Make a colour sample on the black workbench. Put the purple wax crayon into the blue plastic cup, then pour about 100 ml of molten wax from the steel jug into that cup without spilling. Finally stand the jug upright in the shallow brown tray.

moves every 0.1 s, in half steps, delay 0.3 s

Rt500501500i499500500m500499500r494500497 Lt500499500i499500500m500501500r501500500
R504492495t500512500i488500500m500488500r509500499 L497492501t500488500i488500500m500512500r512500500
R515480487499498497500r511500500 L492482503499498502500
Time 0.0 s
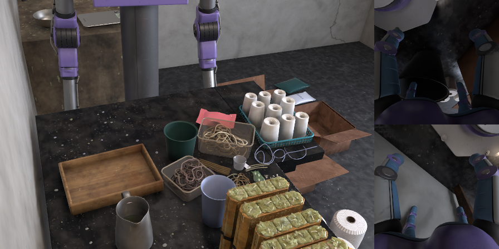C535 R387824588495599486534488407195t500390679i609500679m500609679r393500680 L552824622511599489494512599196t500609679i609500679m500391679r391500679

R528464480501496494500t500510499i489500499m500489499r512500500 L486466507499496506500t500490499i489500499m500511499r511500499
R539450476501494492500t500506500i490500500m500490500r512500500 L482450505499496508500t500494499i490500499m500510499r510500499
R548434475501494487500t500505500i489500500m500489500r511500500 L477436503498496510500t500495500i489500500m500511500r511500500
R553420478502492486500t500505500i488500500m500488500r512500500 L472424499496496514500t500494500i488500500m500512500r512500500
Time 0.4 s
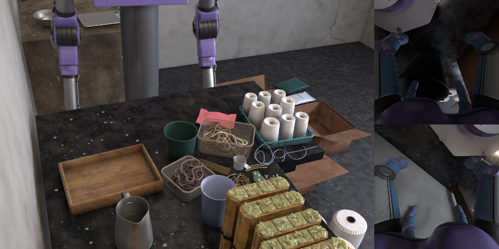C535 R389821587496599486534488407176t500402679i598500679m500598679r401500679 L550821622510599489493512599177t500598679i598500679m500402679r402500679

R558408482504490482500t500506500i489500500m500489500r512500500 L471410492495496515500t500493500i487500500m500513500r513500500
R561396485505486478500t500508500i489500500m500489500r512500500 L470394485494498519500t500492500i488500500m500512500r512500500
R563386490506484476500t500509500i488500500m500488500r512500500 L467384477490498522500t500492500i488500500m500512500r512500500
R564380498508482473500t500509500i488500500m500488500r512500500 L466376468489500526500t500491500i488500500m500512500r512500500
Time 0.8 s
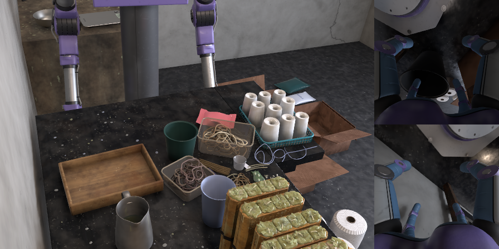C535 R400806582505599488538487408156t500409679i585500679m500585679r415500679 L545807623502599488489512599156t500591679i584500679m500416679r416500679

R563376506508480471500t500509500i488500500m500488500r512500500 L464372462488502527500t500491500i488500500m500512500r512500500
R559374510511478470500t500509500i488500500m500488500r512500500 L462370457487504529500t500490500i488500500m500512500r512500500
R560374509512476468500t500509500i488500500m500488500r512500500 L459372458487506529500t500490500i488500500m500512500r512500500
R559376495510474467500t500511500i488500500m500488500r512500500 L456372457486508531500t500489500i488500500m500512500r512500500
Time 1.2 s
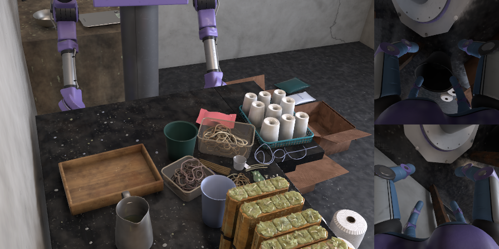C535 R413782581522597494546484412131t500420679i571500679m500571679r430500679 L538782617487598482486516598130t500580679i570500679m500431679r430500679

R557378479507472468500t500512500i488500500m500488500r512500500 L452374460488508532500t500488500i488500500m500512500r512500500
R554380460504470471500t500512500i487500500m500487500r512500500 L449376462488510532500t500488500i488500500m500512500r512500500
R552380451501470472500t500512500i487500500m500487500r512500500 L445376465489510535500t500488500i488500500m500512500r512500500
R552378451500470470500t500512500i487500500m500487500r512500500 L444376469491510535500t500488500i488500500m500512500r512500500
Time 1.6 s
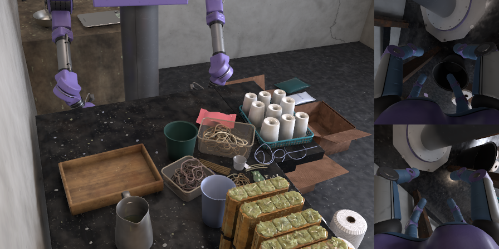C535 R426756582542591506556479420104t500433679i556500679m500556679r444500679 L529755609468591475486521597102t500566679i555500679m500445679r445500679

R553376460500472470500t500513500i487500500m500487500r513500500 L442376473493512536500t500488500i488500500m500512500r512500500
R553374469498474469500t500513500i487500500m500487500r513500500 L442374477495514537500t500488500i488500500m500512500r512500500
R553370479498474469500t500513500i487500500m500487500r513500500 L444374478497514538500t500488500i488500500m500512500r512500500
R552368490496474470500t500513499i487500499m500487499r513500499 L448374475499514537500t500488500i487500500m500513500r513500500
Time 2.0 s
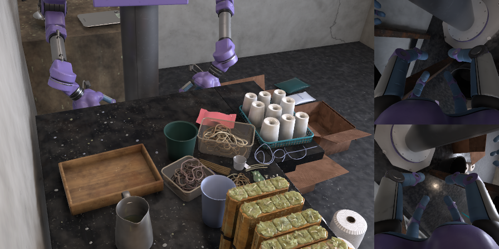C535 R437730573556581516567467433073t500448679i541500679m500541679r459500679 L517729602447580473487524596072t500551679i541500679m500459679r459500679

R550368500496476470500t500513499i493500499m500493499r506500499 L455374469502514536500t500488500i494500500m500506500r506500500
R548370506494476469500t500512500i494500499m500494499r506500499 L467374461503516534500t500488500i494500499m500506499r506500499
R546374500491478470500t500511500i497500500m500497500 L478374451505516533500t500489500i496500499m500504499r504500499
R545386482488482473500t500503498i490500496m500490496r510500496 L491376441509514530500t500496498i489500496m500511496r511500496
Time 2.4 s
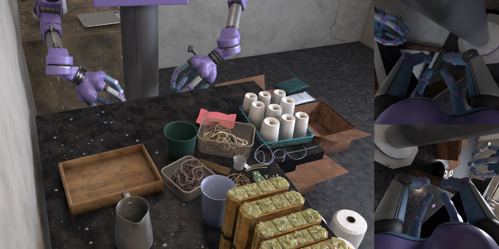C535 R448703570567570525569452447040t500465679i526500679m500526679r474500679 L504702597427564478491523597042t500535679i527500679m500473679r473500679

R545402456486490477500t500499500i499500500m500499500r501500500 L504382432511510524500t500501500i499500500m500501500r501500500
R545426422484500482500t500506498i492500496m500492496r507500497 L516390418510504517500t500495498i494500497m500506497r506500497
R543444397481506488500t500515494i484500491m500484491r516500491 L523400407509498510500t500485494i485500491m500515491r515500491
R541456381479510493500t500522488i473500482m500473482r527500482 L526414396502490505500t500478488i474500482m500526482r526500482
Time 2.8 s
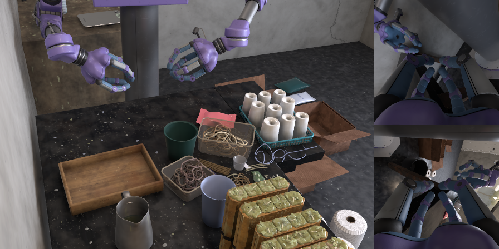C535 R458678569576558529565435461023t500476678i519500677m500518677r481500677 L500676588413548489497516599024t500524678i519500677m500481677r481500677

R536460372477512499500t500496503i509500504m500509504r492500504 L525428387495484502500t500504502i506500503m500494503r494500503
R530462367473514506500r488501507 L526448380485478500500t500508504i508499505m500493505r492499505
R522462365470516509500t500483505i520501506m500520506r480501506 L531470374480472496500t500509505i511499506m500490506r489499506
R513460366468516512500t500476502i526500503m500526503r474500503 L543492372479468493500t500499500i500499500m500501500r500500501
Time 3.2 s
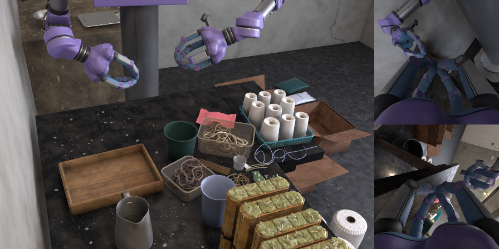C535 R467666547581556519559426468003t500487673i509499672m500510672r490499672 L504656569411544489494512599004t500513673i510501671m500490672r491501671

R506458365469518515500t500471500i533500501m500533501r467500501 L550504369480464491500t500501501i504500502m500496502r496500502
R503456364470518518500t500470500i538500500m500537500r463500500 L556510367481462489500i503500502
R497460366473518521500t500467500i536500500m500535500r465500500 L553508368481462488500r496500502
R496470365478518521500m500524500 L543498371482462486500m500498501
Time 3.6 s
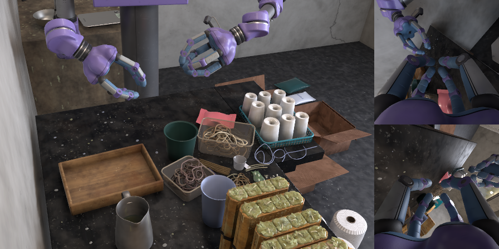C535 R471658519578563499561424478050t500464679i534500679m500534679r466500679 L512651544416545468477524594018t500520677i518500677m500483677r482500677

R498480368485518520500i512500500 L533486375482462486500
R504488375489518519500 L519468386487464485500
R510494382494516519500 L511456400493468486500
R515498380498516521500 L511446409500468485500
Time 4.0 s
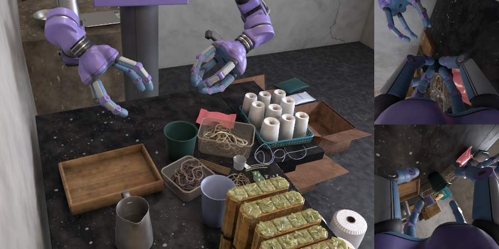C535 R470651490567571480569430483125t500428679i573500679m500572679r428500679 L522651517431546444458538582024t500522678i521500679m500479679r479500679

R518500368499516523500 L518442414508466486500
R526496361500516526500 L530462417521464487500
R528492360499516528500 L539496421533464488500
R527488363497516527500 L543524423543464492500
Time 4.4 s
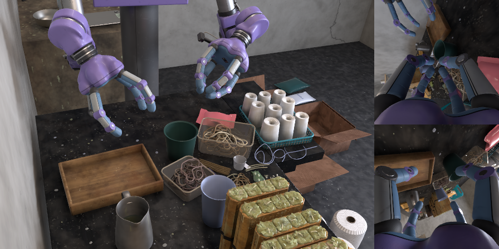C535 R473650465555579472576439478129t500426679i574500679m500574679r426500679 L525642496450549429446546571024t500522678i521500679m500479679r478500679

R524488369495516526500 L544540425546462494500
R520490380492516523500 L538544423548460495500
R514492393489514521500 L532542422545460496500
R507494409488512519500 L522536425544458495500
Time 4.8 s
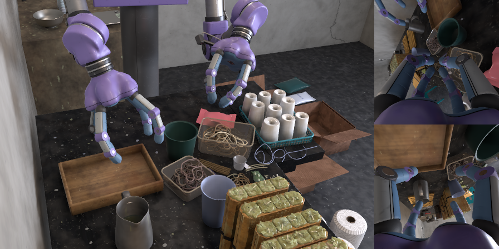C535 R478648436536588468584454470129t500426679i574500679m500575679r426500679 L534643481470569434432533565024t500522678i521500679m500479679r478500679

R504496425487510514500 L516534428540456493500
R500498441488506512500 L505526434534458491500
R498500454489504510500 L499520443531462489500
R498500471 L495514452524468489500
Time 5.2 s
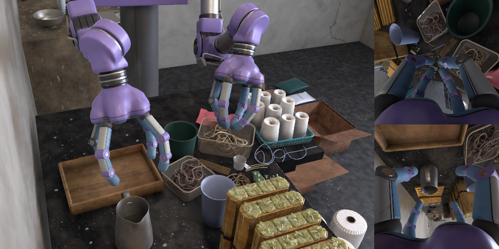C535 R480646415521590461587465465129t500426679i574500679m500575679r426500679 L540652466488588453415516551024t500522678i521500679m500479679r478500679

R497502486495502502500 L491510461518472488500
L489504469514476489500
L491500476511482490500
L493500486506488492500
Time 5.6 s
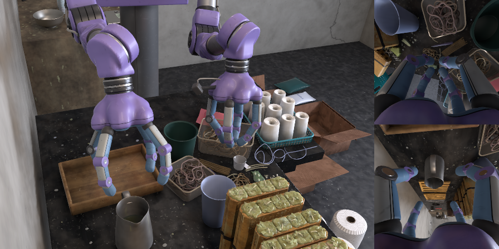C535 R480645406515589456588468464129t500426679i574500679m500575679r426500679 L541657456504596472406513531024t500522678i521500679m500479679r478500679

hold
hold
L501500498500500500500
hold
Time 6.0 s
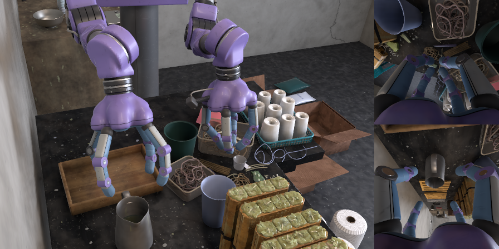C535 R480645406515588455588467464129t500426679i574500679m500575679r426500679 L539657452513597480404517521024t500522678i521500679m500479679r478500679

hold
L497518497
L494538493
L494552493
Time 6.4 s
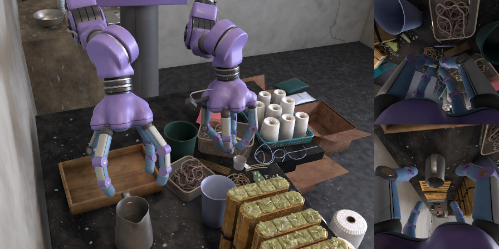C535 R480645406515588455588467465129t500426679i574500679m500575679r426500679 L539657452513597480404517521024t500522678i521500679m500479679r478500679

L494552493
L493552495
L493548495
L492542492
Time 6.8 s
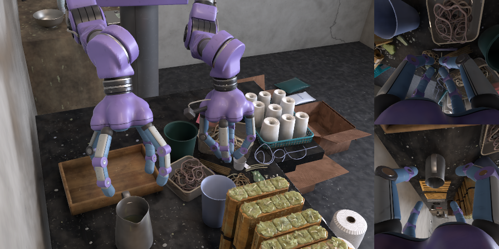C535 R480645406515588455588467464129t500426679i574500679m500575679r426500679 L539665450513597480404517521024t500522678i521500679m500479679r478500679

L490536489
L487530490
L486526492
L492522494
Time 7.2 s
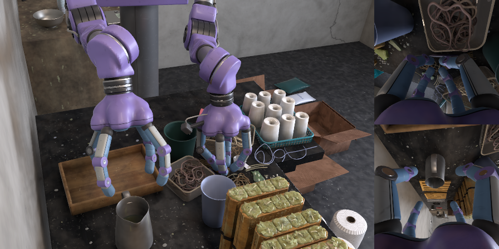C535 R480645406515588455588467464129t500426679i574500679m500575679r426500679 L537675449513597480404517521024t500522678i521500679m500479679r478500679

L495522498500502500500
L498522499t500501501
L500520500
hold
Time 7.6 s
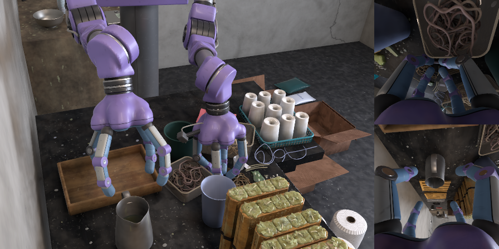C535 R480645406515588455588467465129t500426679i574500679m500575679r426500679 L535679447513597480404517521023t500521678i522499679m500479679r478500679

Lt500497501i495500500m500505500r504500500
hold
Lt500496501i494501500m500505500r504500501
Lt500496501i494501500m500506500r504500501
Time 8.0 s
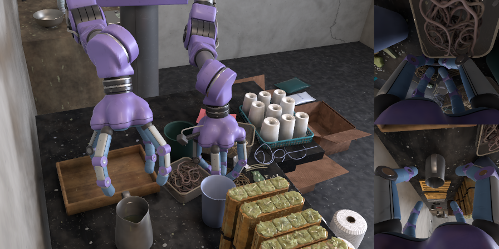C535 R480645406515588455588467464129t500426679i574500679m500575679r426500679 L535681447512597479404516522022t500520678i522500679m500479679r479500679

Lt500496501i494501500m500506500r504500501
L501510503t500496500i494500499m500506499r502500500
Lt500495500i493500499m500501499r499501500
Lt500494499i493500499
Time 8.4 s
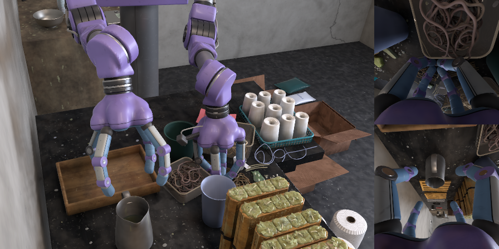C535 R480645406515588455588467464129t500426679i574500679m500575679r426500679 L535681447512597479404517522010t500514679i515500680m500485680r485499679

Lt500494500i493501501
Lt500495496i490501494m501512494r510502495
hold
Lt500493496i489502492m501513495r512502495
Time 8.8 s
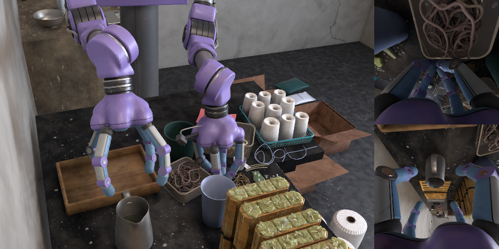C535 R480645406515588455588467464129t500426679i574500679m500575679r426500679 L534681447512597479404517522006t500510680i511499681m499485680r485498679

Lr510501496
hold
L502512501t500492496
hold
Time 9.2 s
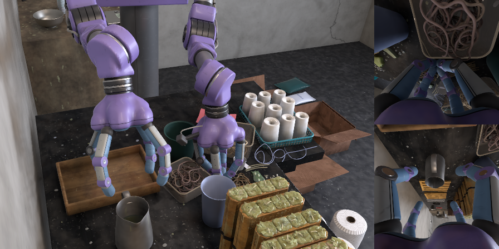C535 R480645406515588455588467465129t500426679i574500679m500575679r426500679 L535681447513597479404517521004t500511680i511500680m498488679r487499679

R500502500
hold
L502510501
L502502501
L502492501
L502478501
L502464501t500492495i488501493m501511493r511500494
L502452501t500491495i486501492m501513493r512500493
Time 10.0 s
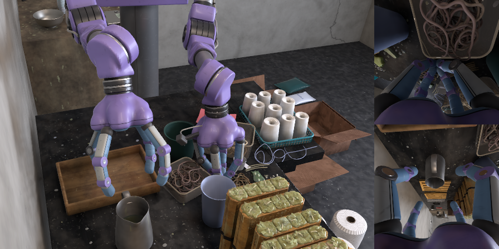C535 R480645406515588455588467464129t500426679i574500679m500575679r426500679 L535681447513597479404517522003t500510680i510499680m498488680r487499679

L504446502t500490495i485501492r513500493
L503442503t500490494i484501491m501515492r514501492
L503444503t500489494i483501490m501516491r515501491
L504462502t500488493i482501489m501517490r517501490
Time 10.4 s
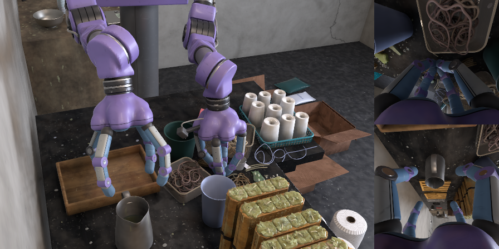C535 R480646406515588455588467465129t500426679i574500679m500575679r426500679 L535674447513597479404517522001t500509679i510499680m499489679r487499679

Li481501489m501518489
Lt500487492i480501488m501519488r519501489
Lt500486491i479501486m501520487r520501487
Lt500485491i478501486m502521487r521501487
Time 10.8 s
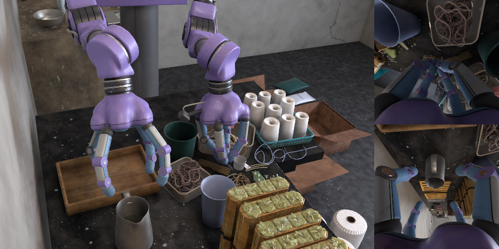C535 R480646406515588455588467465129t500426679i574500679m500575679r426500679 L536664448513597479404517522000t500509679i510499680m499489680r487499679

L501496494496504500500i477501485m502522486r522501486
L500486485489512500500t500484490i476501484m502523485r523501485
L500476474480518500500t500483489i475501483m501524484r524501484
L501470468474522500500t500482489i473501482m501525483r525501483
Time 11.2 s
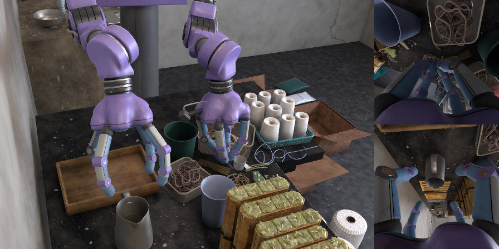C535 R480646406515588455588467464129t500426679i574500679m500575679r426500679 L536664448513597480404517522000t500509679i509499680m498490679r488499679

L501466463471526496500t500481488i472501481m502526482r526501482
L498464460467528495500i471501480m502527481r527501481
L497462457466530494500t500480487i470501479m502528480r528501481
L495462456464530493500t500479486i469501478m502529479r529501479
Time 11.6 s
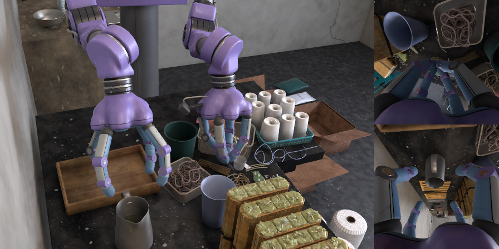C535 R480646406515588455588467465129t500426679i574500679m500575679r426500679 L536659443510594467407520530000t500509679i509499680m498490679r488499679

L492464457464530493500i469501477m502530478r530501479
L491466457462530492500t500478485i468501476m502531477r531501477
R501508498498500499500 L490466458463528490500t500477484i467501475m502532476r532501476
R501524494496500500500 L489468460463526490500i466501474m502533475r533501476
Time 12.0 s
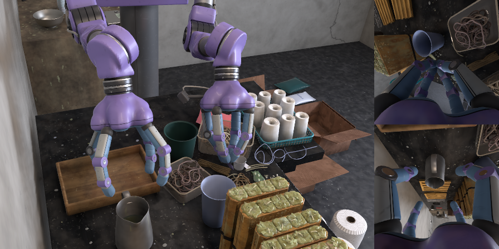C535 R480646406515588455588467465129t500426679i574500679m500575679r426500679 L535651433504583444416533543000t500509679i509499680m498490679r488499679

R498538488492500499500 L487468464463524490500t500476483i465501473m502534474r534501475
R501542487490500498500 L488472467465522489500t500475483i464501472m502535473r535501474
R501540487491498500500 L489476471467518490500t500474482i463501471m501536472r536501473
R502536486493498501500 L489484476471516492500i462501470m501537471r537501471
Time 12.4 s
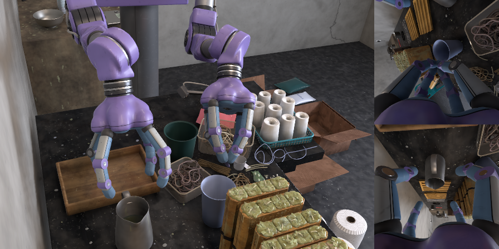C535 R480647405515588454588467465129t500426679i574500679m500575679r426500679 L533643424496566425428550548000t500509679i509499679m498490679r488499679

R503536484496500500500 L493498482477512492500t500473481i461501469m502537470
R505538483496500498500 L495512487485508495500t500472480i460501468m502538469r538501470
R506536481 L497526492490504498500i460501467r539501469
R505534483 L499536497t500476484i466501474m502533475r533501475
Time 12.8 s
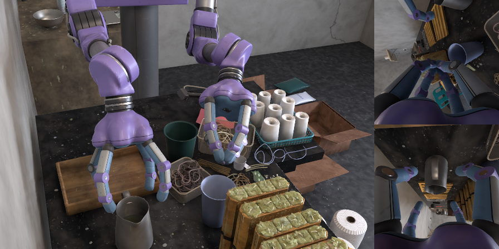C535 R480656402515585449588465468129t500426679i574500679m500575679r426500679 L530638417489548413439566544000t500509679i509499679m498490679r488499679

R503530484 L498538499498500499500
R501530487 L500534500
R500520491t500505500i495500500m500495500r505500500 L500524500t500480486i470501477m501529478r530501478
R500510496 L500512500t500495493i488501489m501512489r513501489
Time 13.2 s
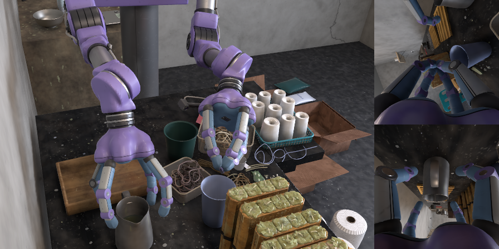C535 R481663399516584448588464468129t500426679i574500679m500575679r426500679 L529642415487542410442571541000t500508679i509499679m498490679r488499679

Rt500505500i495500500m500495500r505500500 Lt500516502i510501498m502491498r493501498
R500500500t500505500i495500500m500495500r505500500 Lt500517501i517501500m501483501r486501500
Rt500505500i495500500m500495500r505500500 Lt500515502r485500502
Rt500503499i495500499m500495499r505500499 Lr489500502
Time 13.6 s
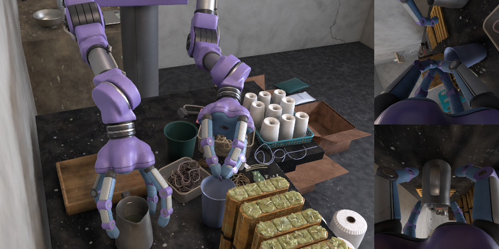C535 R481668397516584448588464468122t500429679i571500679m500571679r429500679 L529647415487541410443571541000t500509678i509499679m499490678r488499679

Rt500512498i482500497m500482497r518500497 Lr496500501
Rt500501500i499500500m500499500r501500500
Rt500498501 Li501500500
hold
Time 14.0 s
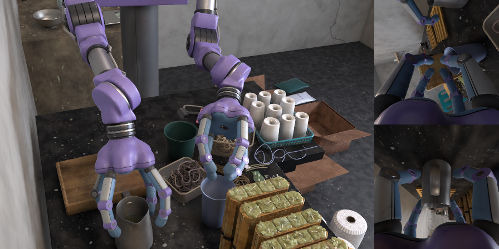C535 R481668397516584448588464468111t500435679i566500679m500566679r435500679 L529647415487541410443571541033t500526679i525500679m500474679r474500679

hold
hold
hold
hold
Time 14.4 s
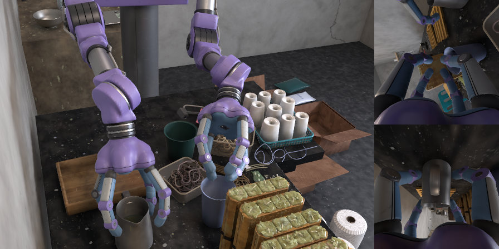C535 R482668397516584448588464468108t500436679i564500679m500564679r436500679 L529647415487541410443571541034t500527679i527500679m500473679r473500679

Rt500513500i488500500m500488500r512500500 L503478512t500503500i503500500m500497500r497500500
L507454523498500499500
Rt500513499i488500500m500488500r512500500 L515438526496500498500r498500500
Rt500513500i488500500m500488500r512500500 L523432521495500498500
Rt500500499i488500500m500488500r512500500 L537424510490498498500
Rt500502499i498499499m500496500r503500500 L548418499486496496500
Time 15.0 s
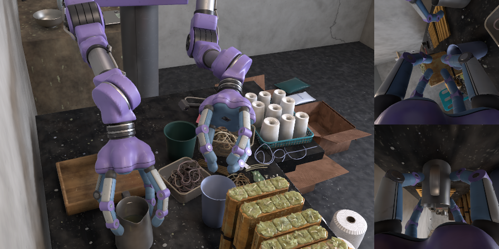C535 R481668397516584448588464468088t500447679i555500679m500555679r446500679 L530641418487541410443572540039t500530679i529500679m500471679r471500679

Rt500504498i495498498m500497498r503500498 L556416492485496494500
Rm500499498r503501498 L560414487484496493500
Rm500498498 L563414486484496493500
L562416488483496495500
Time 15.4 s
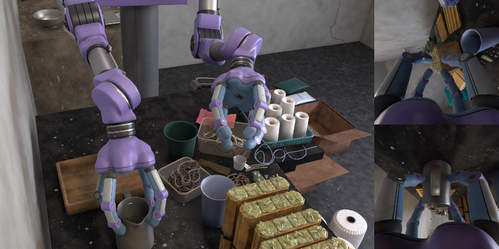C535 R482668397516584448588464468079t500449679i551500680m500548680r451499680 L538625419490534407444576534040t500530679i530500679m500470679r470500679

L554422491483496495500
L548428495485496495500
L541438496487496494500
L536446498489496495500
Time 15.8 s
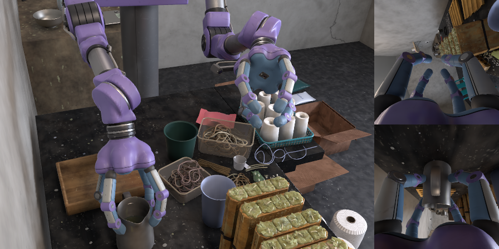C535 R482668397516584448588464468079t500451679i551501679m500550678r451500679 L551607417493523403447581523040t500530679i530500679m500470679r470500679

L529456498491496496500
L522464499493498497500
L513480499
R499500502500502500500 L506492501
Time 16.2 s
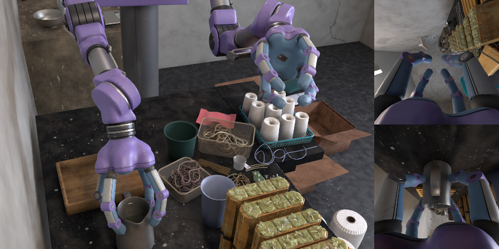C535 R482668397516584448588464468079t500451679i551501679m500550678r451500679 L560594416497515401449585515040t500530679i530500679m500470679r470500679

R501500507504512491500
R505500513508524482500
R507500518514534473500
R506500520515538470500
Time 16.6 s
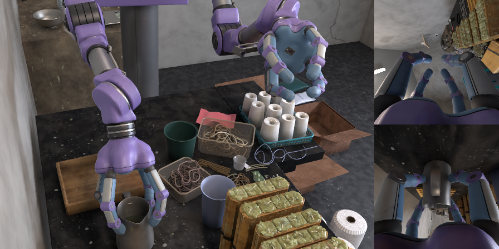C535 R481668397516584448587463467079t500451679i551501679m500550678r451500679 L562590416497513401450586513040t500530679i530500679m500470679r470500679

R506500520516542468500
R506502520518544469500
R507502518521546468500
R505502518521546468500
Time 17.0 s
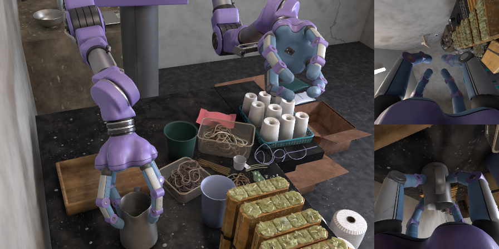C535 R483668401519586452568453444080t500452678i548499679m501551679r452500678 L562590416497513401450586513040t500530679i530500679m500470679r470500679

R504500515522548470500
R503500512522548470500
R503500508521548472500
R501500507519548471500
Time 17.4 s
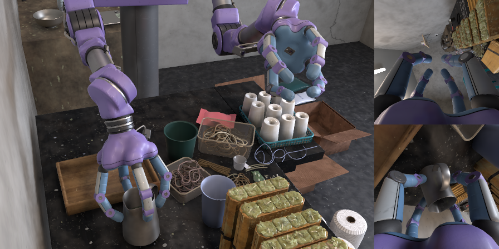C535 R484668405523587457534451419080t500452678i546499678m501552679r452500678 L562590416497513401450586513040t500530679i530500679m500470679r470500679

R503500503519546471500t500501500i500501500m498494499r502501499
R499502502518544473500m498493499r503501499
R498500499517540477500i498501499m497494499
R500500500515534480500m499495499r502499500
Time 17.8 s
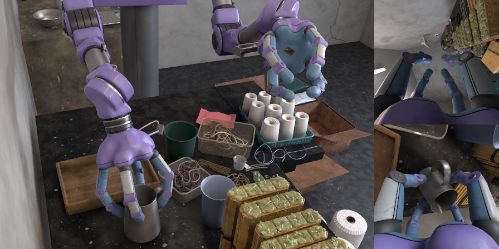C535 R485668407527588462494462408080t500453678i547499678m501552679r452500678 L562590416497513401450586513040t500530679i530500679m500470679r470500679

R500500500509520489500i498501500m500499500r501499500
R500502500504508495500t500499500i500501500m501503500r499498500
Rt500496500i502501500m501505500r497499500
Rt500494500i503500499m501506500r495499500
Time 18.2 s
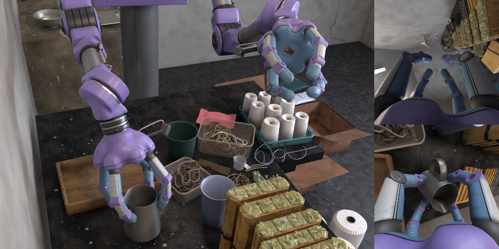C535 R485667407530588464465475410078t500453678i550498679m500550679r451503678 L562590416497513401450586513040t500530679i530500679m500470679r470500679

Rt500489500i510501499m500508500r488499500
Rm499505500r492499500
Ri506501500
hold
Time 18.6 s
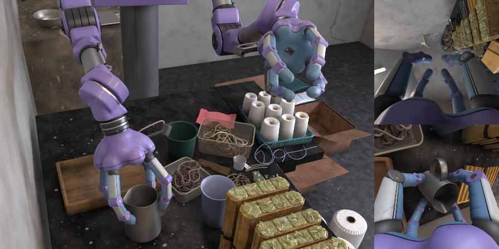C535 R485668407530589465463477410088t500448679i553499679m501556679r448501678 L562590416497513401450586513040t500530679i530500679m500470679r470500679

hold
hold
hold
R504498495496504505500
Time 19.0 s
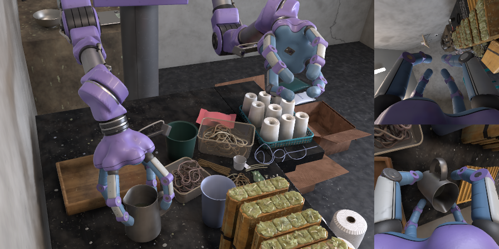C535 R485668407530588465463477410099t500441679i560500678m500559679r441501678 L562590416497513401450586513040t500530679i530500679m500470679r470500679

R509496493492506509500t500505500i495500500m500494500r505499501
Rt500512500i489500500m500488500r511499501
Ri488500500m500488500r511500500
Rt500512500i489500500m500488500r503500500
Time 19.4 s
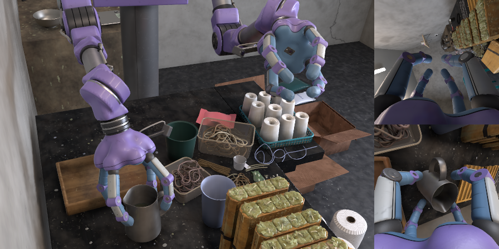C535 R485668406528588462462474411099t500441679i560500679m500559679r441501678 L562590416497513401450586513040t500530679i530500679m500470679r470500679

Rt500508500i489500500m500488500r497500499
Rt500505498i493500498m500492497r510500497
Rt500517493i476500491m500473489r529500491
Rt500529486i461500480m501457477r543500481
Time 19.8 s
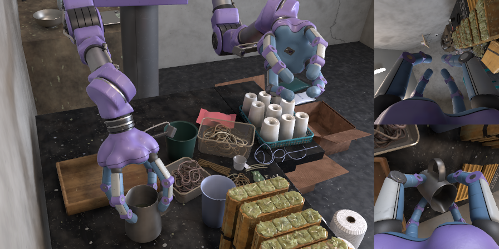C535 R485667406526588461462472412076t500452679i548500679m500548680r448500679 L562590416497513401450586513040t500530679i530500679m500470679r470500679

R500500500t500532484i456500476m500453474r546500478
Ri457501477r545499478
Rt500531485i458501478
Rm501454475
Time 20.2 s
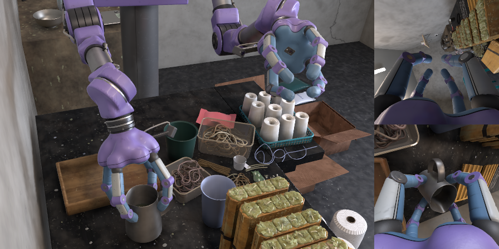C535 R486667406526588461462472412072t500454678i546499678m500546678r451501678 L562590416497513401450586513040t500530679i530500679m500470679r470500679

R500500500
R500490500
R500480500
R501468498
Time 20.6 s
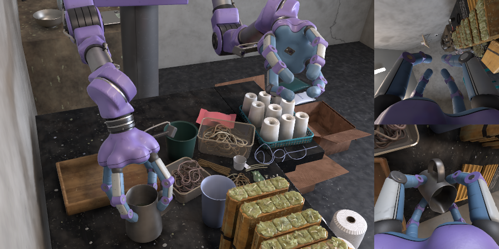C535 R486667406526588461462472412071t500455678i545499677m500546678r451501678 L562590416497513401450586513040t500530679i530500679m500470679r470500679

R500462500i458502479 L499500502
R499454502
R498454505
R498454505
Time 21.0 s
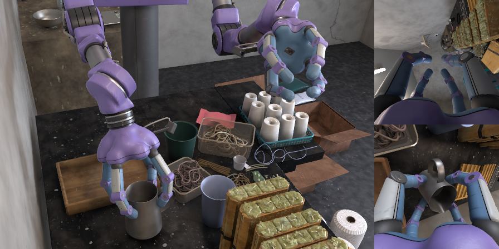C535 R486663406526588461462472412071t500455678i545499677m500546678r451501678 L562590416497513401450586513040t500530679i530500679m500470679r470500679

R498460505
R498472504
hold
hold
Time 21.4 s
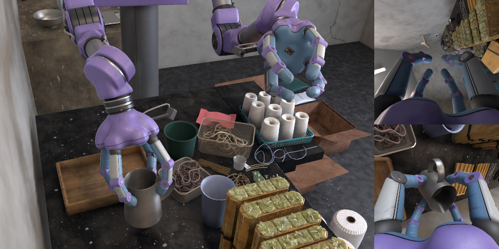C535 R485654407526588461462472412071t500455678i545499677m500546678r451501678 L562590416497513401450586513040t500530679i530500679m500470679r470500679

hold
R516484503501502492500i459503479m502454475
R534468506501506483500
R552452512501506477500
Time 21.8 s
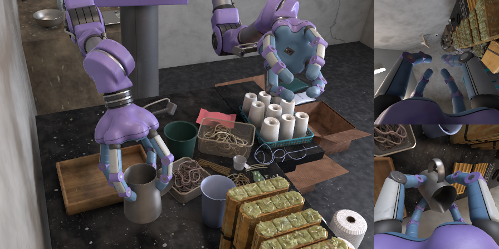C535 R485652407526588461462472412071t500455678i545499677m500546678r451501678 L562590416497513401450586513040t500530679i530500679m500470679r470500679

R560448517505506474500
R569442521506504470500
R576442526509504469500
R579452528512502468500
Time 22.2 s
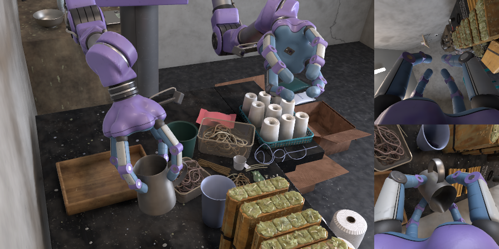C535 R493646409535585461456478413071t500455678i545500677m500546678r451501678 L562590416497513401450586513040t500530679i530500679m500470679r470500679

R580462526514500467500
R578478525516498468500
R578484525516496468500i459504479m503454474r546498477
R577496523516496468500
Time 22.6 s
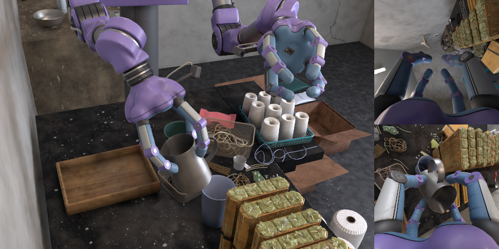C535 R510635414552578466450495413071t500455678i545500677m500546678r451501678 L562590416497513401450586512040t500530679i530500679m500470679r470500679

R574506519515500470500
R569518513516506474500
R563526506515512476500
R552534496511518479500
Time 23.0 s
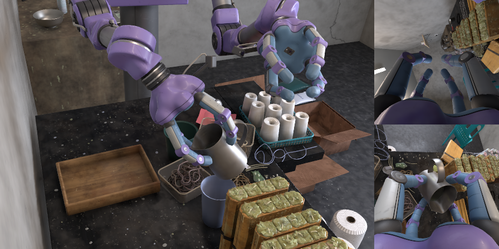C535 R527632420569568475453516413071t500455678i545500677m500546678r451501678 L562590416497513401450586512040t500530679i530500679m500470679r470500679

R541540492509522484500
R528540490507522490500
R522536490504520491500
R515532491503518493500t500532485i457500477m500454475r547499476
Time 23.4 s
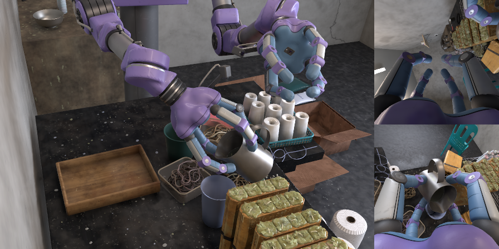C535 R539638420577559475449532420071t500455678i545500677m500546678r451501678 L562590416497513401450586513040t500530679i530500679m500470679r470500679

R509526493502514495500
R504514495
hold
hold
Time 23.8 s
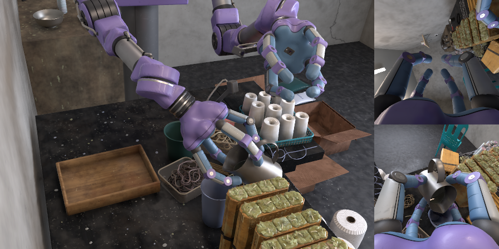C535 R544645418576556466441538429071t500455678i545500677m499546678r451501678 L562590416497513401450586513040t500530679i530500679m500470679r470500679

hold
hold
hold
hold
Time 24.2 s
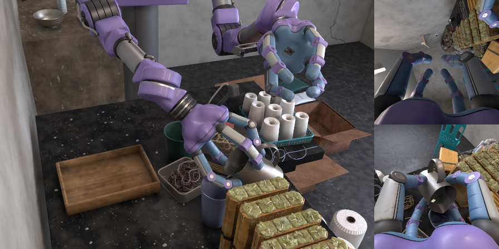C535 R544646418576555465440539430071t500455678i545500677m499546678r451501678 L562590416497513401450586513040t500530679i530500679m500470679r470500679

hold
hold
hold
R497496503498502488500
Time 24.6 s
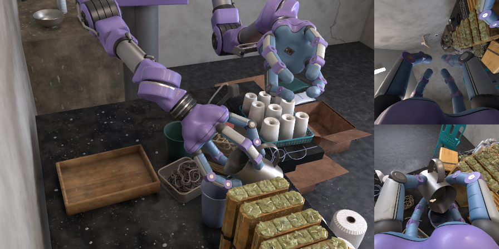C535 R544646418576555465440539430071t500455678i545500677m499546678r451501678 L562590416497513401450586513040t500530679i530500679m500470679r470500679

R493494506499502478500
R492498508500500476500
R495496502501498478500
R497498501502500481500
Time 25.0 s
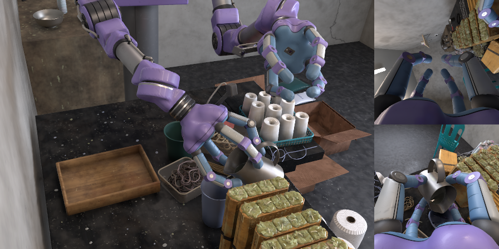C535 R544646418578551464441541431071t500455678i545500677m499546678r451501678 L562590416497513401450586513040t500530679i530500679m500470679r470500679

R496498498501500483500
R496498500502500486500
R496498498501500487500
R496496498500500489500 L500500500
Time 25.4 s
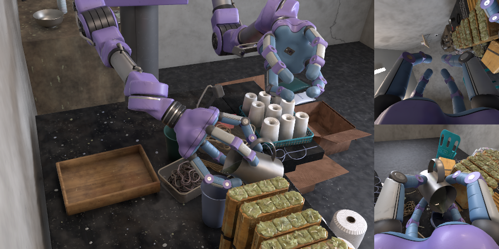C535 R543645418585540465448550431071t500455678i545500677m499546678r451501678 L562590416497513401450586513040t500530679i530500679m500470679r470500679

R496496500500500489500
R497496501502500490500
R497496501501500492500
R498494499500500491500
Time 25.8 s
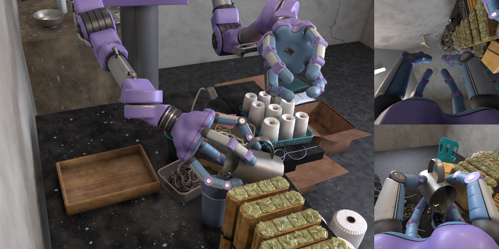C535 R543644418588533465452554431071t500455678i545500677m499546678r451501678 L562590416497513401450586513040t500530679i530500679m500470679r470500679

R497498501500500491500
R497498501501500494500
R499498502501500494500
hold
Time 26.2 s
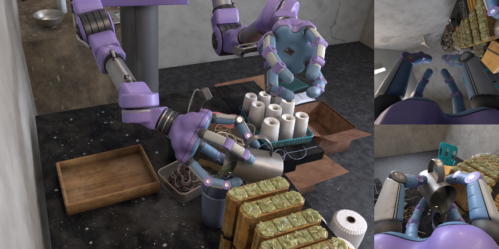C535 R542643418590528465455558431071t500455678i545500677m499546678r451501678 L562590416497513401450586513040t500530679i530500679m500470679r470500679

R500500500
hold
hold
hold
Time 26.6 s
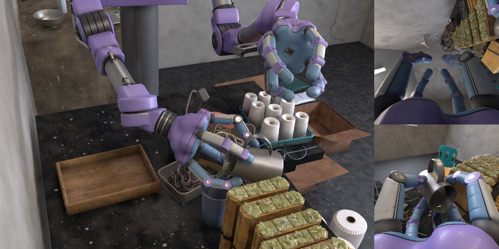C535 R542643418590525465457559432071t500455678i545500677m499546678r451501678 L562590416497513401450586513040t500530679i530500679m500470679r470500679

hold
hold
hold
hold
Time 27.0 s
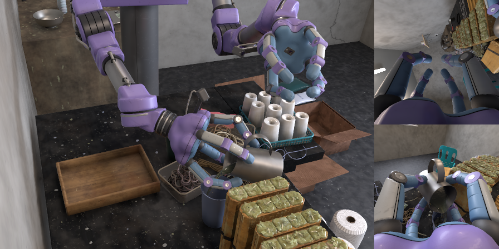C535 R542643418590525465457559432071t500455678i545500677m499546678r451501678 L562590416497513401450586513040t500530679i530500679m500470679r470500679

hold
hold
hold
hold
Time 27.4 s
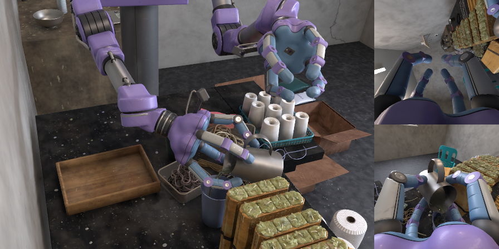C535 R542643418590525465457559432071t500455678i545500677m499546678r451501678 L562590416497513401450586513040t500530679i530500679m500470679r470500679

hold
hold
hold
hold
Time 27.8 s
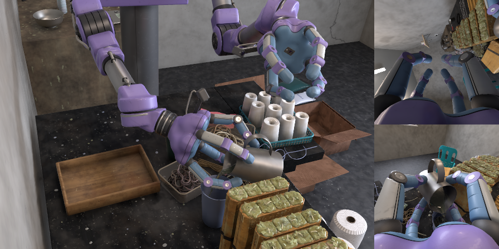C535 R542643418590525465457559432071t500455678i545500677m499546678r451501678 L562590416497513401450586513040t500530679i530500679m500470679r470500679

hold
hold
hold
hold
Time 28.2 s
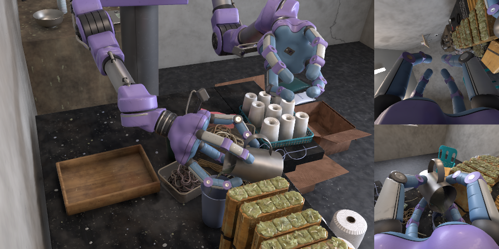C535 R542643418590525465457559432071t500455678i545500677m499546678r451501678 L562590416497513401450586513040t500530679i530500679m500470679r470500679

hold
hold
hold
hold
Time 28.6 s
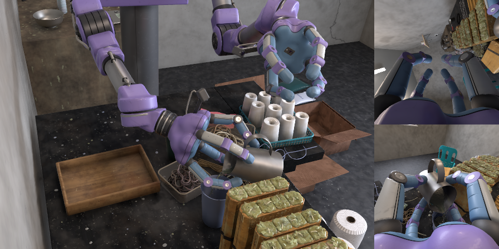C535 R542643418590525465457559432071t500455678i545500677m499546678r451501678 L562590416497513401450586513040t500530679i530500679m500470679r470500679

hold
hold
hold
hold
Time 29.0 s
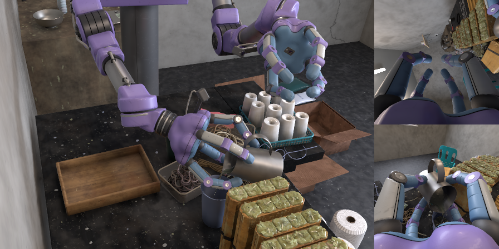C535 R542643418590525465457559432071t500455678i545500677m499546678r451501678 L562590416497513401450586513040t500530679i530500679m500470679r470500679

hold
hold
hold
hold
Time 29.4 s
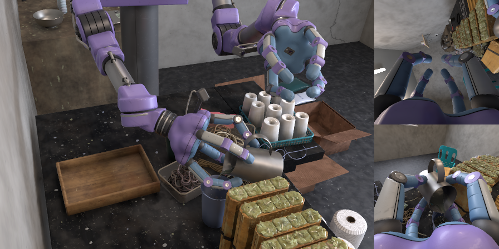C535 R542643418590525465457559432071t500455678i545500677m499546678r451501678 L562590416497513401450586513040t500530679i530500679m500470679r470500679

hold
hold
hold
hold
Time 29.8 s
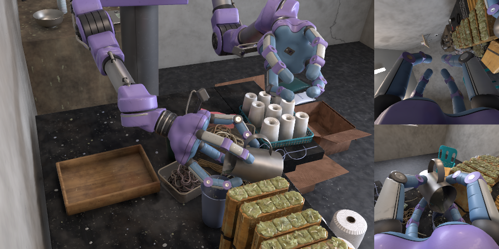C535 R542643418590525465457559432071t500455678i545500677m499546678r451501678 L562590416497513401450586513040t500530679i530500679m500470679r470500679

hold
hold
hold
hold
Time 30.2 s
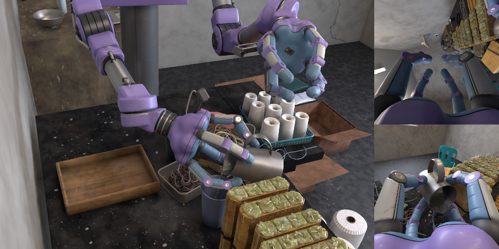C535 R542643418590525465457559432071t500455678i545500677m499546678r451501678 L562590416497513401450586513040t500530679i530500679m500470679r470500679

hold
hold
hold
hold
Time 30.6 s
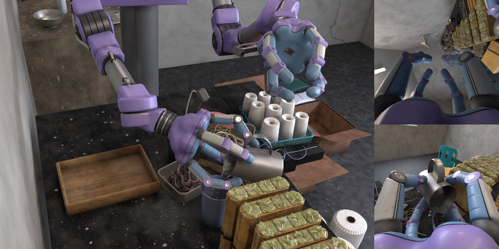C535 R542643418590525465457559432071t500455678i545500677m499546678r451501678 L562590416497513401450586513040t500530679i530500679m500470679r470500679

hold
hold
hold
hold
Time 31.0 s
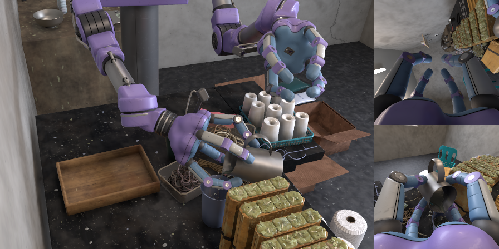C535 R542643418590525465457559432071t500455678i545500677m499546678r451501678 L562590416497513401450586513040t500530679i530500679m500470679r470500679

hold
hold
hold
hold
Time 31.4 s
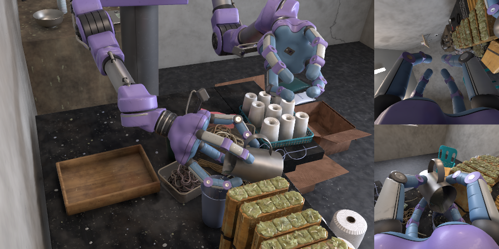C535 R542643418590525465457559432071t500455678i545500677m499546678r451501678 L562590416497513401450586513040t500530679i530500679m500470679r470500679

hold
hold
hold
hold
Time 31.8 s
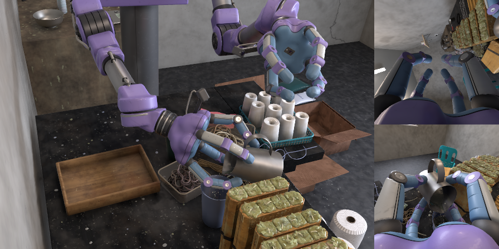C535 R542643418590525465457559432071t500455678i545500677m499546678r451501678 L562590416497513401450586513040t500530679i530500679m500470679r470500679

hold
hold
hold
hold
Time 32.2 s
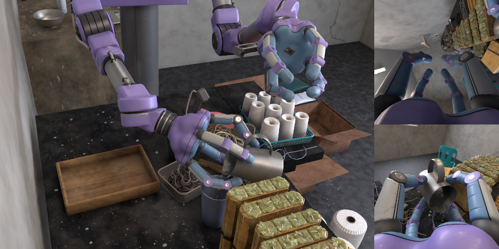C535 R542643418590525465457559432071t500455678i545500677m499546678r451501678 L562590416497513401450586513040t500530679i530500679m500470679r470500679

hold
hold
hold
hold
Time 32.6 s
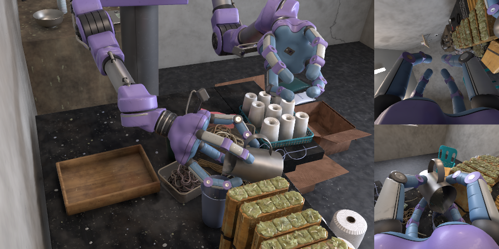C535 R542643418590525465457559432071t500455678i545500677m499546678r451501678 L562590416497513401450586513040t500530679i530500679m500470679r470500679

hold
hold
hold
hold
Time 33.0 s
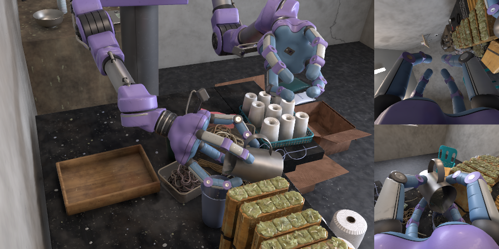C535 R542643418590525465457559432071t500455678i545500677m499546678r451501678 L562590416497513401450586513040t500530679i530500679m500470679r470500679

hold
hold
hold
hold
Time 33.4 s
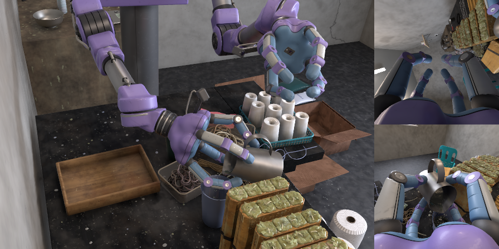C535 R542643418590525465457559432071t500455678i545500677m499546678r451501678 L562590416497513401450586513040t500530679i530500679m500470679r470500679

hold
hold
hold
hold
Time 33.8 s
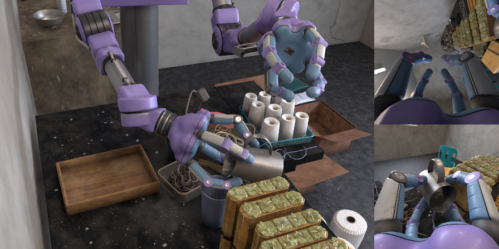C535 R542643418590525465457559432071t500455678i545500677m499546678r451501678 L562590416497513401450586513040t500530679i530500679m500470679r470500679

hold
hold
hold
hold
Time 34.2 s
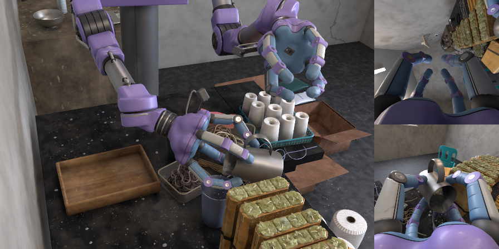C535 R542643418590525465457559432071t500455678i545500677m499546678r451501678 L562590416497513401450586513040t500530679i530500679m500470679r470500679

hold
hold
hold
hold
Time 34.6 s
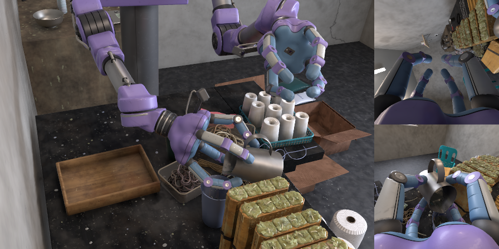C535 R542643418590525465457559432071t500455678i545500677m499546678r451501678 L562590416497513401450586513040t500530679i530500679m500470679r470500679

hold
hold
hold
hold
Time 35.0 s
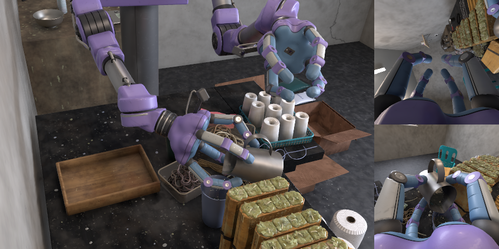C535 R542643418590525465457559432071t500455678i545500677m499546678r451501678 L562590416497513401450586513040t500530679i530500679m500470679r470500679

hold
hold
hold
hold
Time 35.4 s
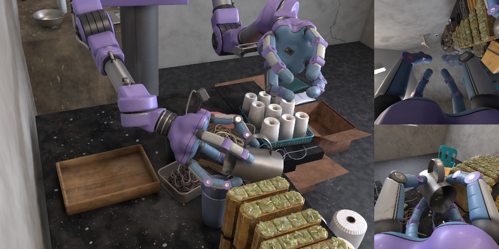C535 R542643418590525465457559432071t500455678i545500677m499546678r451501678 L562590416497513401450586513040t500530679i530500679m500470679r470500679

hold
hold
hold
hold
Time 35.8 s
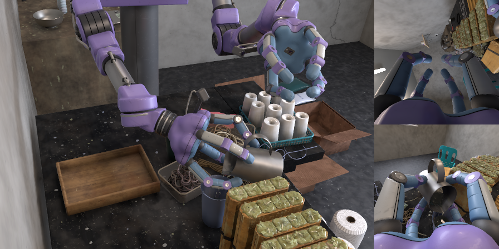C535 R542643418590525465457559432071t500455678i545500677m499546678r451501678 L562590416497513401450586513040t500530679i530500679m500470679r470500679

hold
hold
hold
hold
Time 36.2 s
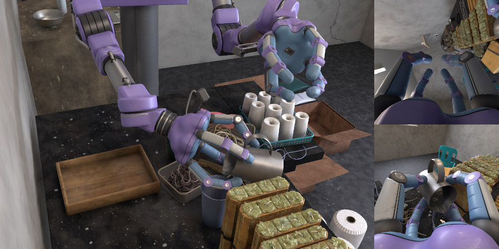C535 R542643418590525465457559432071t500455678i545500677m499546678r451501678 L562590416497513401450586513040t500530679i530500679m500470679r470500679

hold
hold
hold
hold
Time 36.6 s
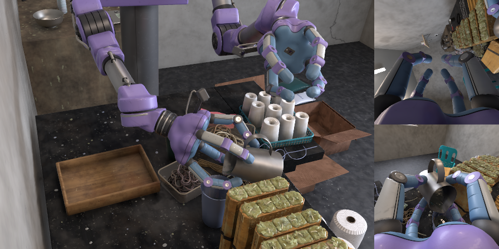C535 R542643418590525465457559432071t500455678i545500677m499546678r451501678 L562590416497513401450586513040t500530679i530500679m500470679r470500679

hold
hold
R502500501499498506500
R505504502500498515500
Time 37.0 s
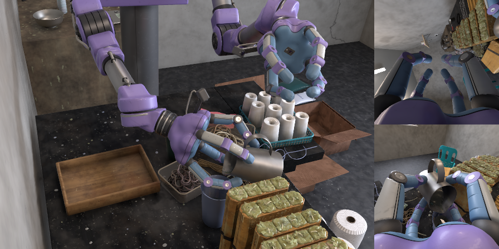C535 R542643418590525465457559432071t500455678i545500677m499546678r451501678 L562590416497513401450586513040t500530679i530500679m500470679r470500679

R508502501499500522500
R510502502497500527500
R505496502495498531500
R501492503495494531500
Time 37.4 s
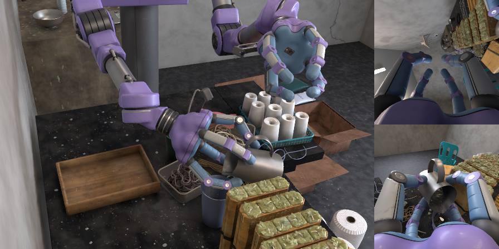C535 R543644418589531466454556431071t500455678i545500677m499546678r451501678 L562590416497513401450586513040t500530679i530500679m500470679r470500679

R493480506494488530500
R484470511492482527500
R474460515491476525500
R462456516491474525500
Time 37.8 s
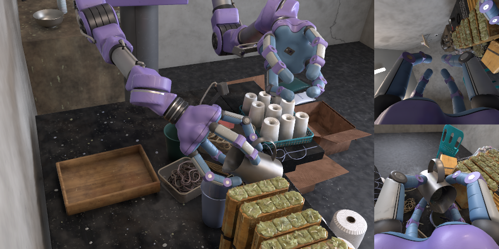C535 R543644419581548467445543428071t500455678i545500677m499546678r451501678 L562590416497513401450586513040t500530679i530500679m500470679r470500679

R453456519490474524500
R446460520490478524500
R432476521490484524500
R421490520488490523500
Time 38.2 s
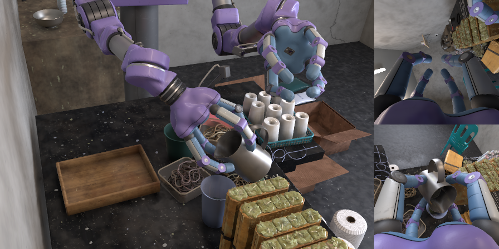C535 R537637422575561476451527417071t500455678i545500677m499546678r451501678 L562590416497513401450586513040t500530679i530500679m500470679r470500679

R409506524487492520500
R401516527486490522500
R396528529487490525500
R393532530487492529500
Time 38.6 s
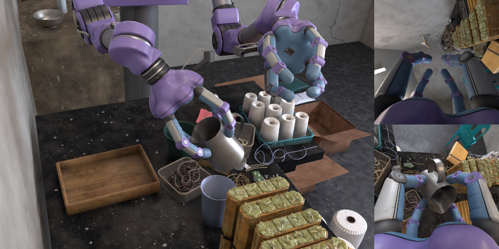C535 R522633427566571477456512411071t500455678i545499677m499546678r451501678 L562590416497513401450586513040t500530679i530500679m500470679r470500679

R392536532489492530500
R396538533491494526500
R402542536492496523500
R408542536493496521500
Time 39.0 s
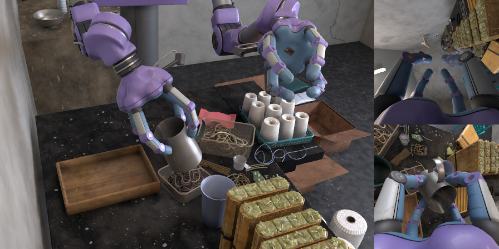C535 R500638432553580472461494408071t500455678i545499677m499546678r451501678 L562590416497513401450586513040t500530679i530500679m500470679r470500679

R415538535495496522500
R420534533495498522500
R428528530496498520500
R437528525497498516500
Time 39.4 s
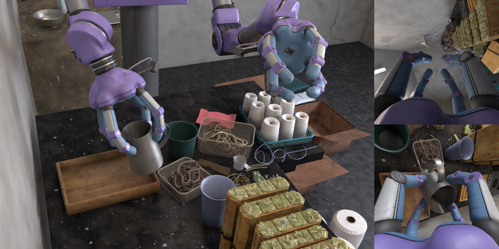C535 R480647439541586468465482408071t500455678i545499677m499546678r451500678 L562590416497513401450586513040t500530679i530500679m500470679r470500679

R451530518499498513500
R467536512500498511500
R482538507
R494540504
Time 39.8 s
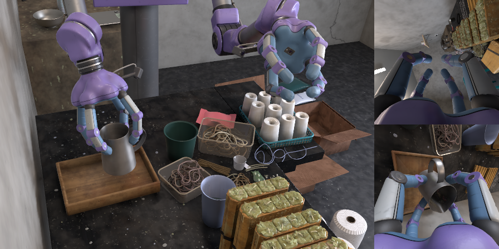C535 R465653444530589466469475408071t500455678i545499677m499546678r451500678 L562590416497513401450586513040t500530679i530500679m500470679r470500679

R497536503
R499530502499500502500
R499524502
R502518501
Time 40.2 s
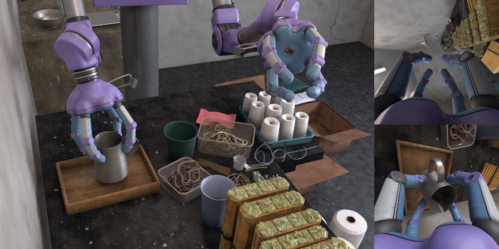C535 R461661446527590466471474408071t500455678i545499677m499546678r451500678 L562590416497513401450586513040t500530679i530500679m500470679r470500679

R500508500
hold
hold
R500502500t500524489i466500485m501464483r537500484
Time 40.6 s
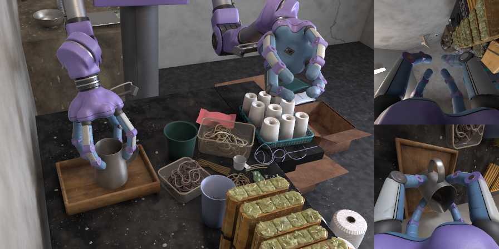C535 R461665446526590465471473408071t500455678i545500677m499546678r451501678 L562590416497513401450586513040t500530679i530500679m500470679r470500679

Rt500509497i488500496m500487496r513500496
Rt500499500i501500500m500501500r499500500
Rt500497500i503500500m500503500r497500500
Rt500495500i504500500m500504500r496500500
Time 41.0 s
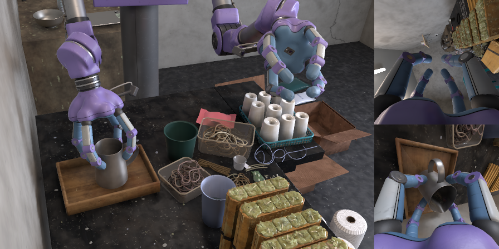C535 R461665446526590466471473408072t500455678i545499677m499546678r451501678 L562590416497513401450586513040t500530679i530500679m500470679r470500679

Rt500482500i517500501m500518500r483499500
Rt500480500i521501501m500520500r480499500
R500500500t500486501i516501501m501515500r488499501
Ri507500500m501506500
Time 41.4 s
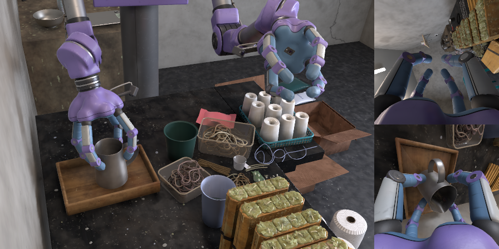C535 R461666446526590465471473408082t500449678i550499678m499551679r446501678 L562590416497513401450586513040t500530679i530500679m500470679r470500679

Rr501500500
hold
hold
hold
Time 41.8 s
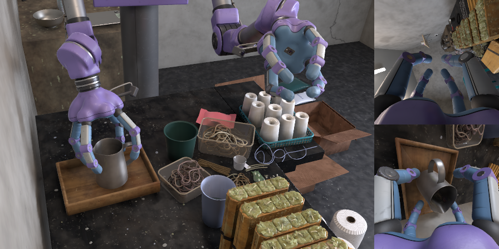C535 R461666446526590465471473408116t500432679i567500679m500568679r431500679 L562590416497513401450586513040t500530679i530500679m500470679r470500679

hold
R500496500t500496500i504500500m500504500r496500500
R498478504
R495454507
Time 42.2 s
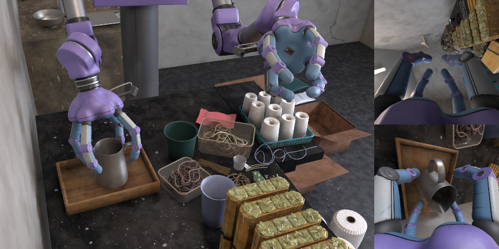C535 R461666446526590465471473408116t500432679i568500679m500568679r432500679 L562590416497513401450586513040t500530679i530500679m500470679r470500679

R493436510
R493428512503500499500
R493432512
R491436511
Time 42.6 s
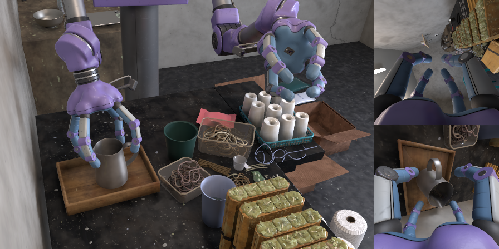C535 R460659447526590465471473408123t500428679i571500679m500571679r429500679 L562590416497513401450586513040t500530679i530500679m500470679r470500679

R492450509
R492460508499500502500
R494478504
hold
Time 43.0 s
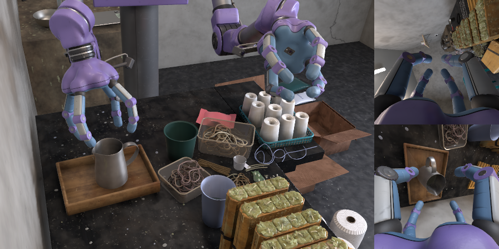C535 R459646449527590466471474408124t500428679i571500679m500571679r429500679 L562590416497513401450586513040t500530679i530500679m500470679r470500679

hold
hold
hold
hold
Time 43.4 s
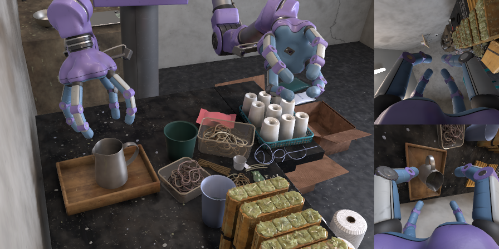C535 R458642450526590465471473408124t500428679i571500679m500571679r429500679 L562590416497513401450586513040t500530679i530500679m500470679r470500679

hold
hold
hold
hold
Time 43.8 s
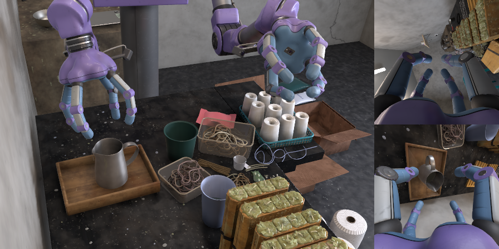C535 R458642450526590466471473408124t500428679i571500679m500571679r429500679 L562590416497513401450586513040t500530679i530500679m500470679r470500679

hold
hold
hold
hold
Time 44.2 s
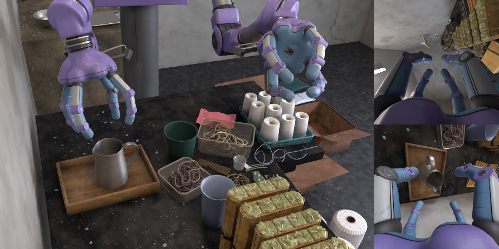C535 R458642450526590466471473408124t500428679i571500679m500571679r429500679 L562590416497513401450586513040t500530679i530500679m500470679r470500679

hold
hold
hold
hold
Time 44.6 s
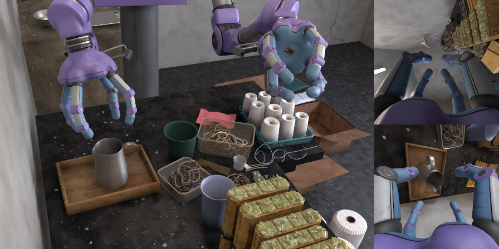C535 R458642450526590465471473408124t500428679i571500679m500571679r429500679 L562590416497513401450586513040t500530679i530500679m500470679r470500679

done
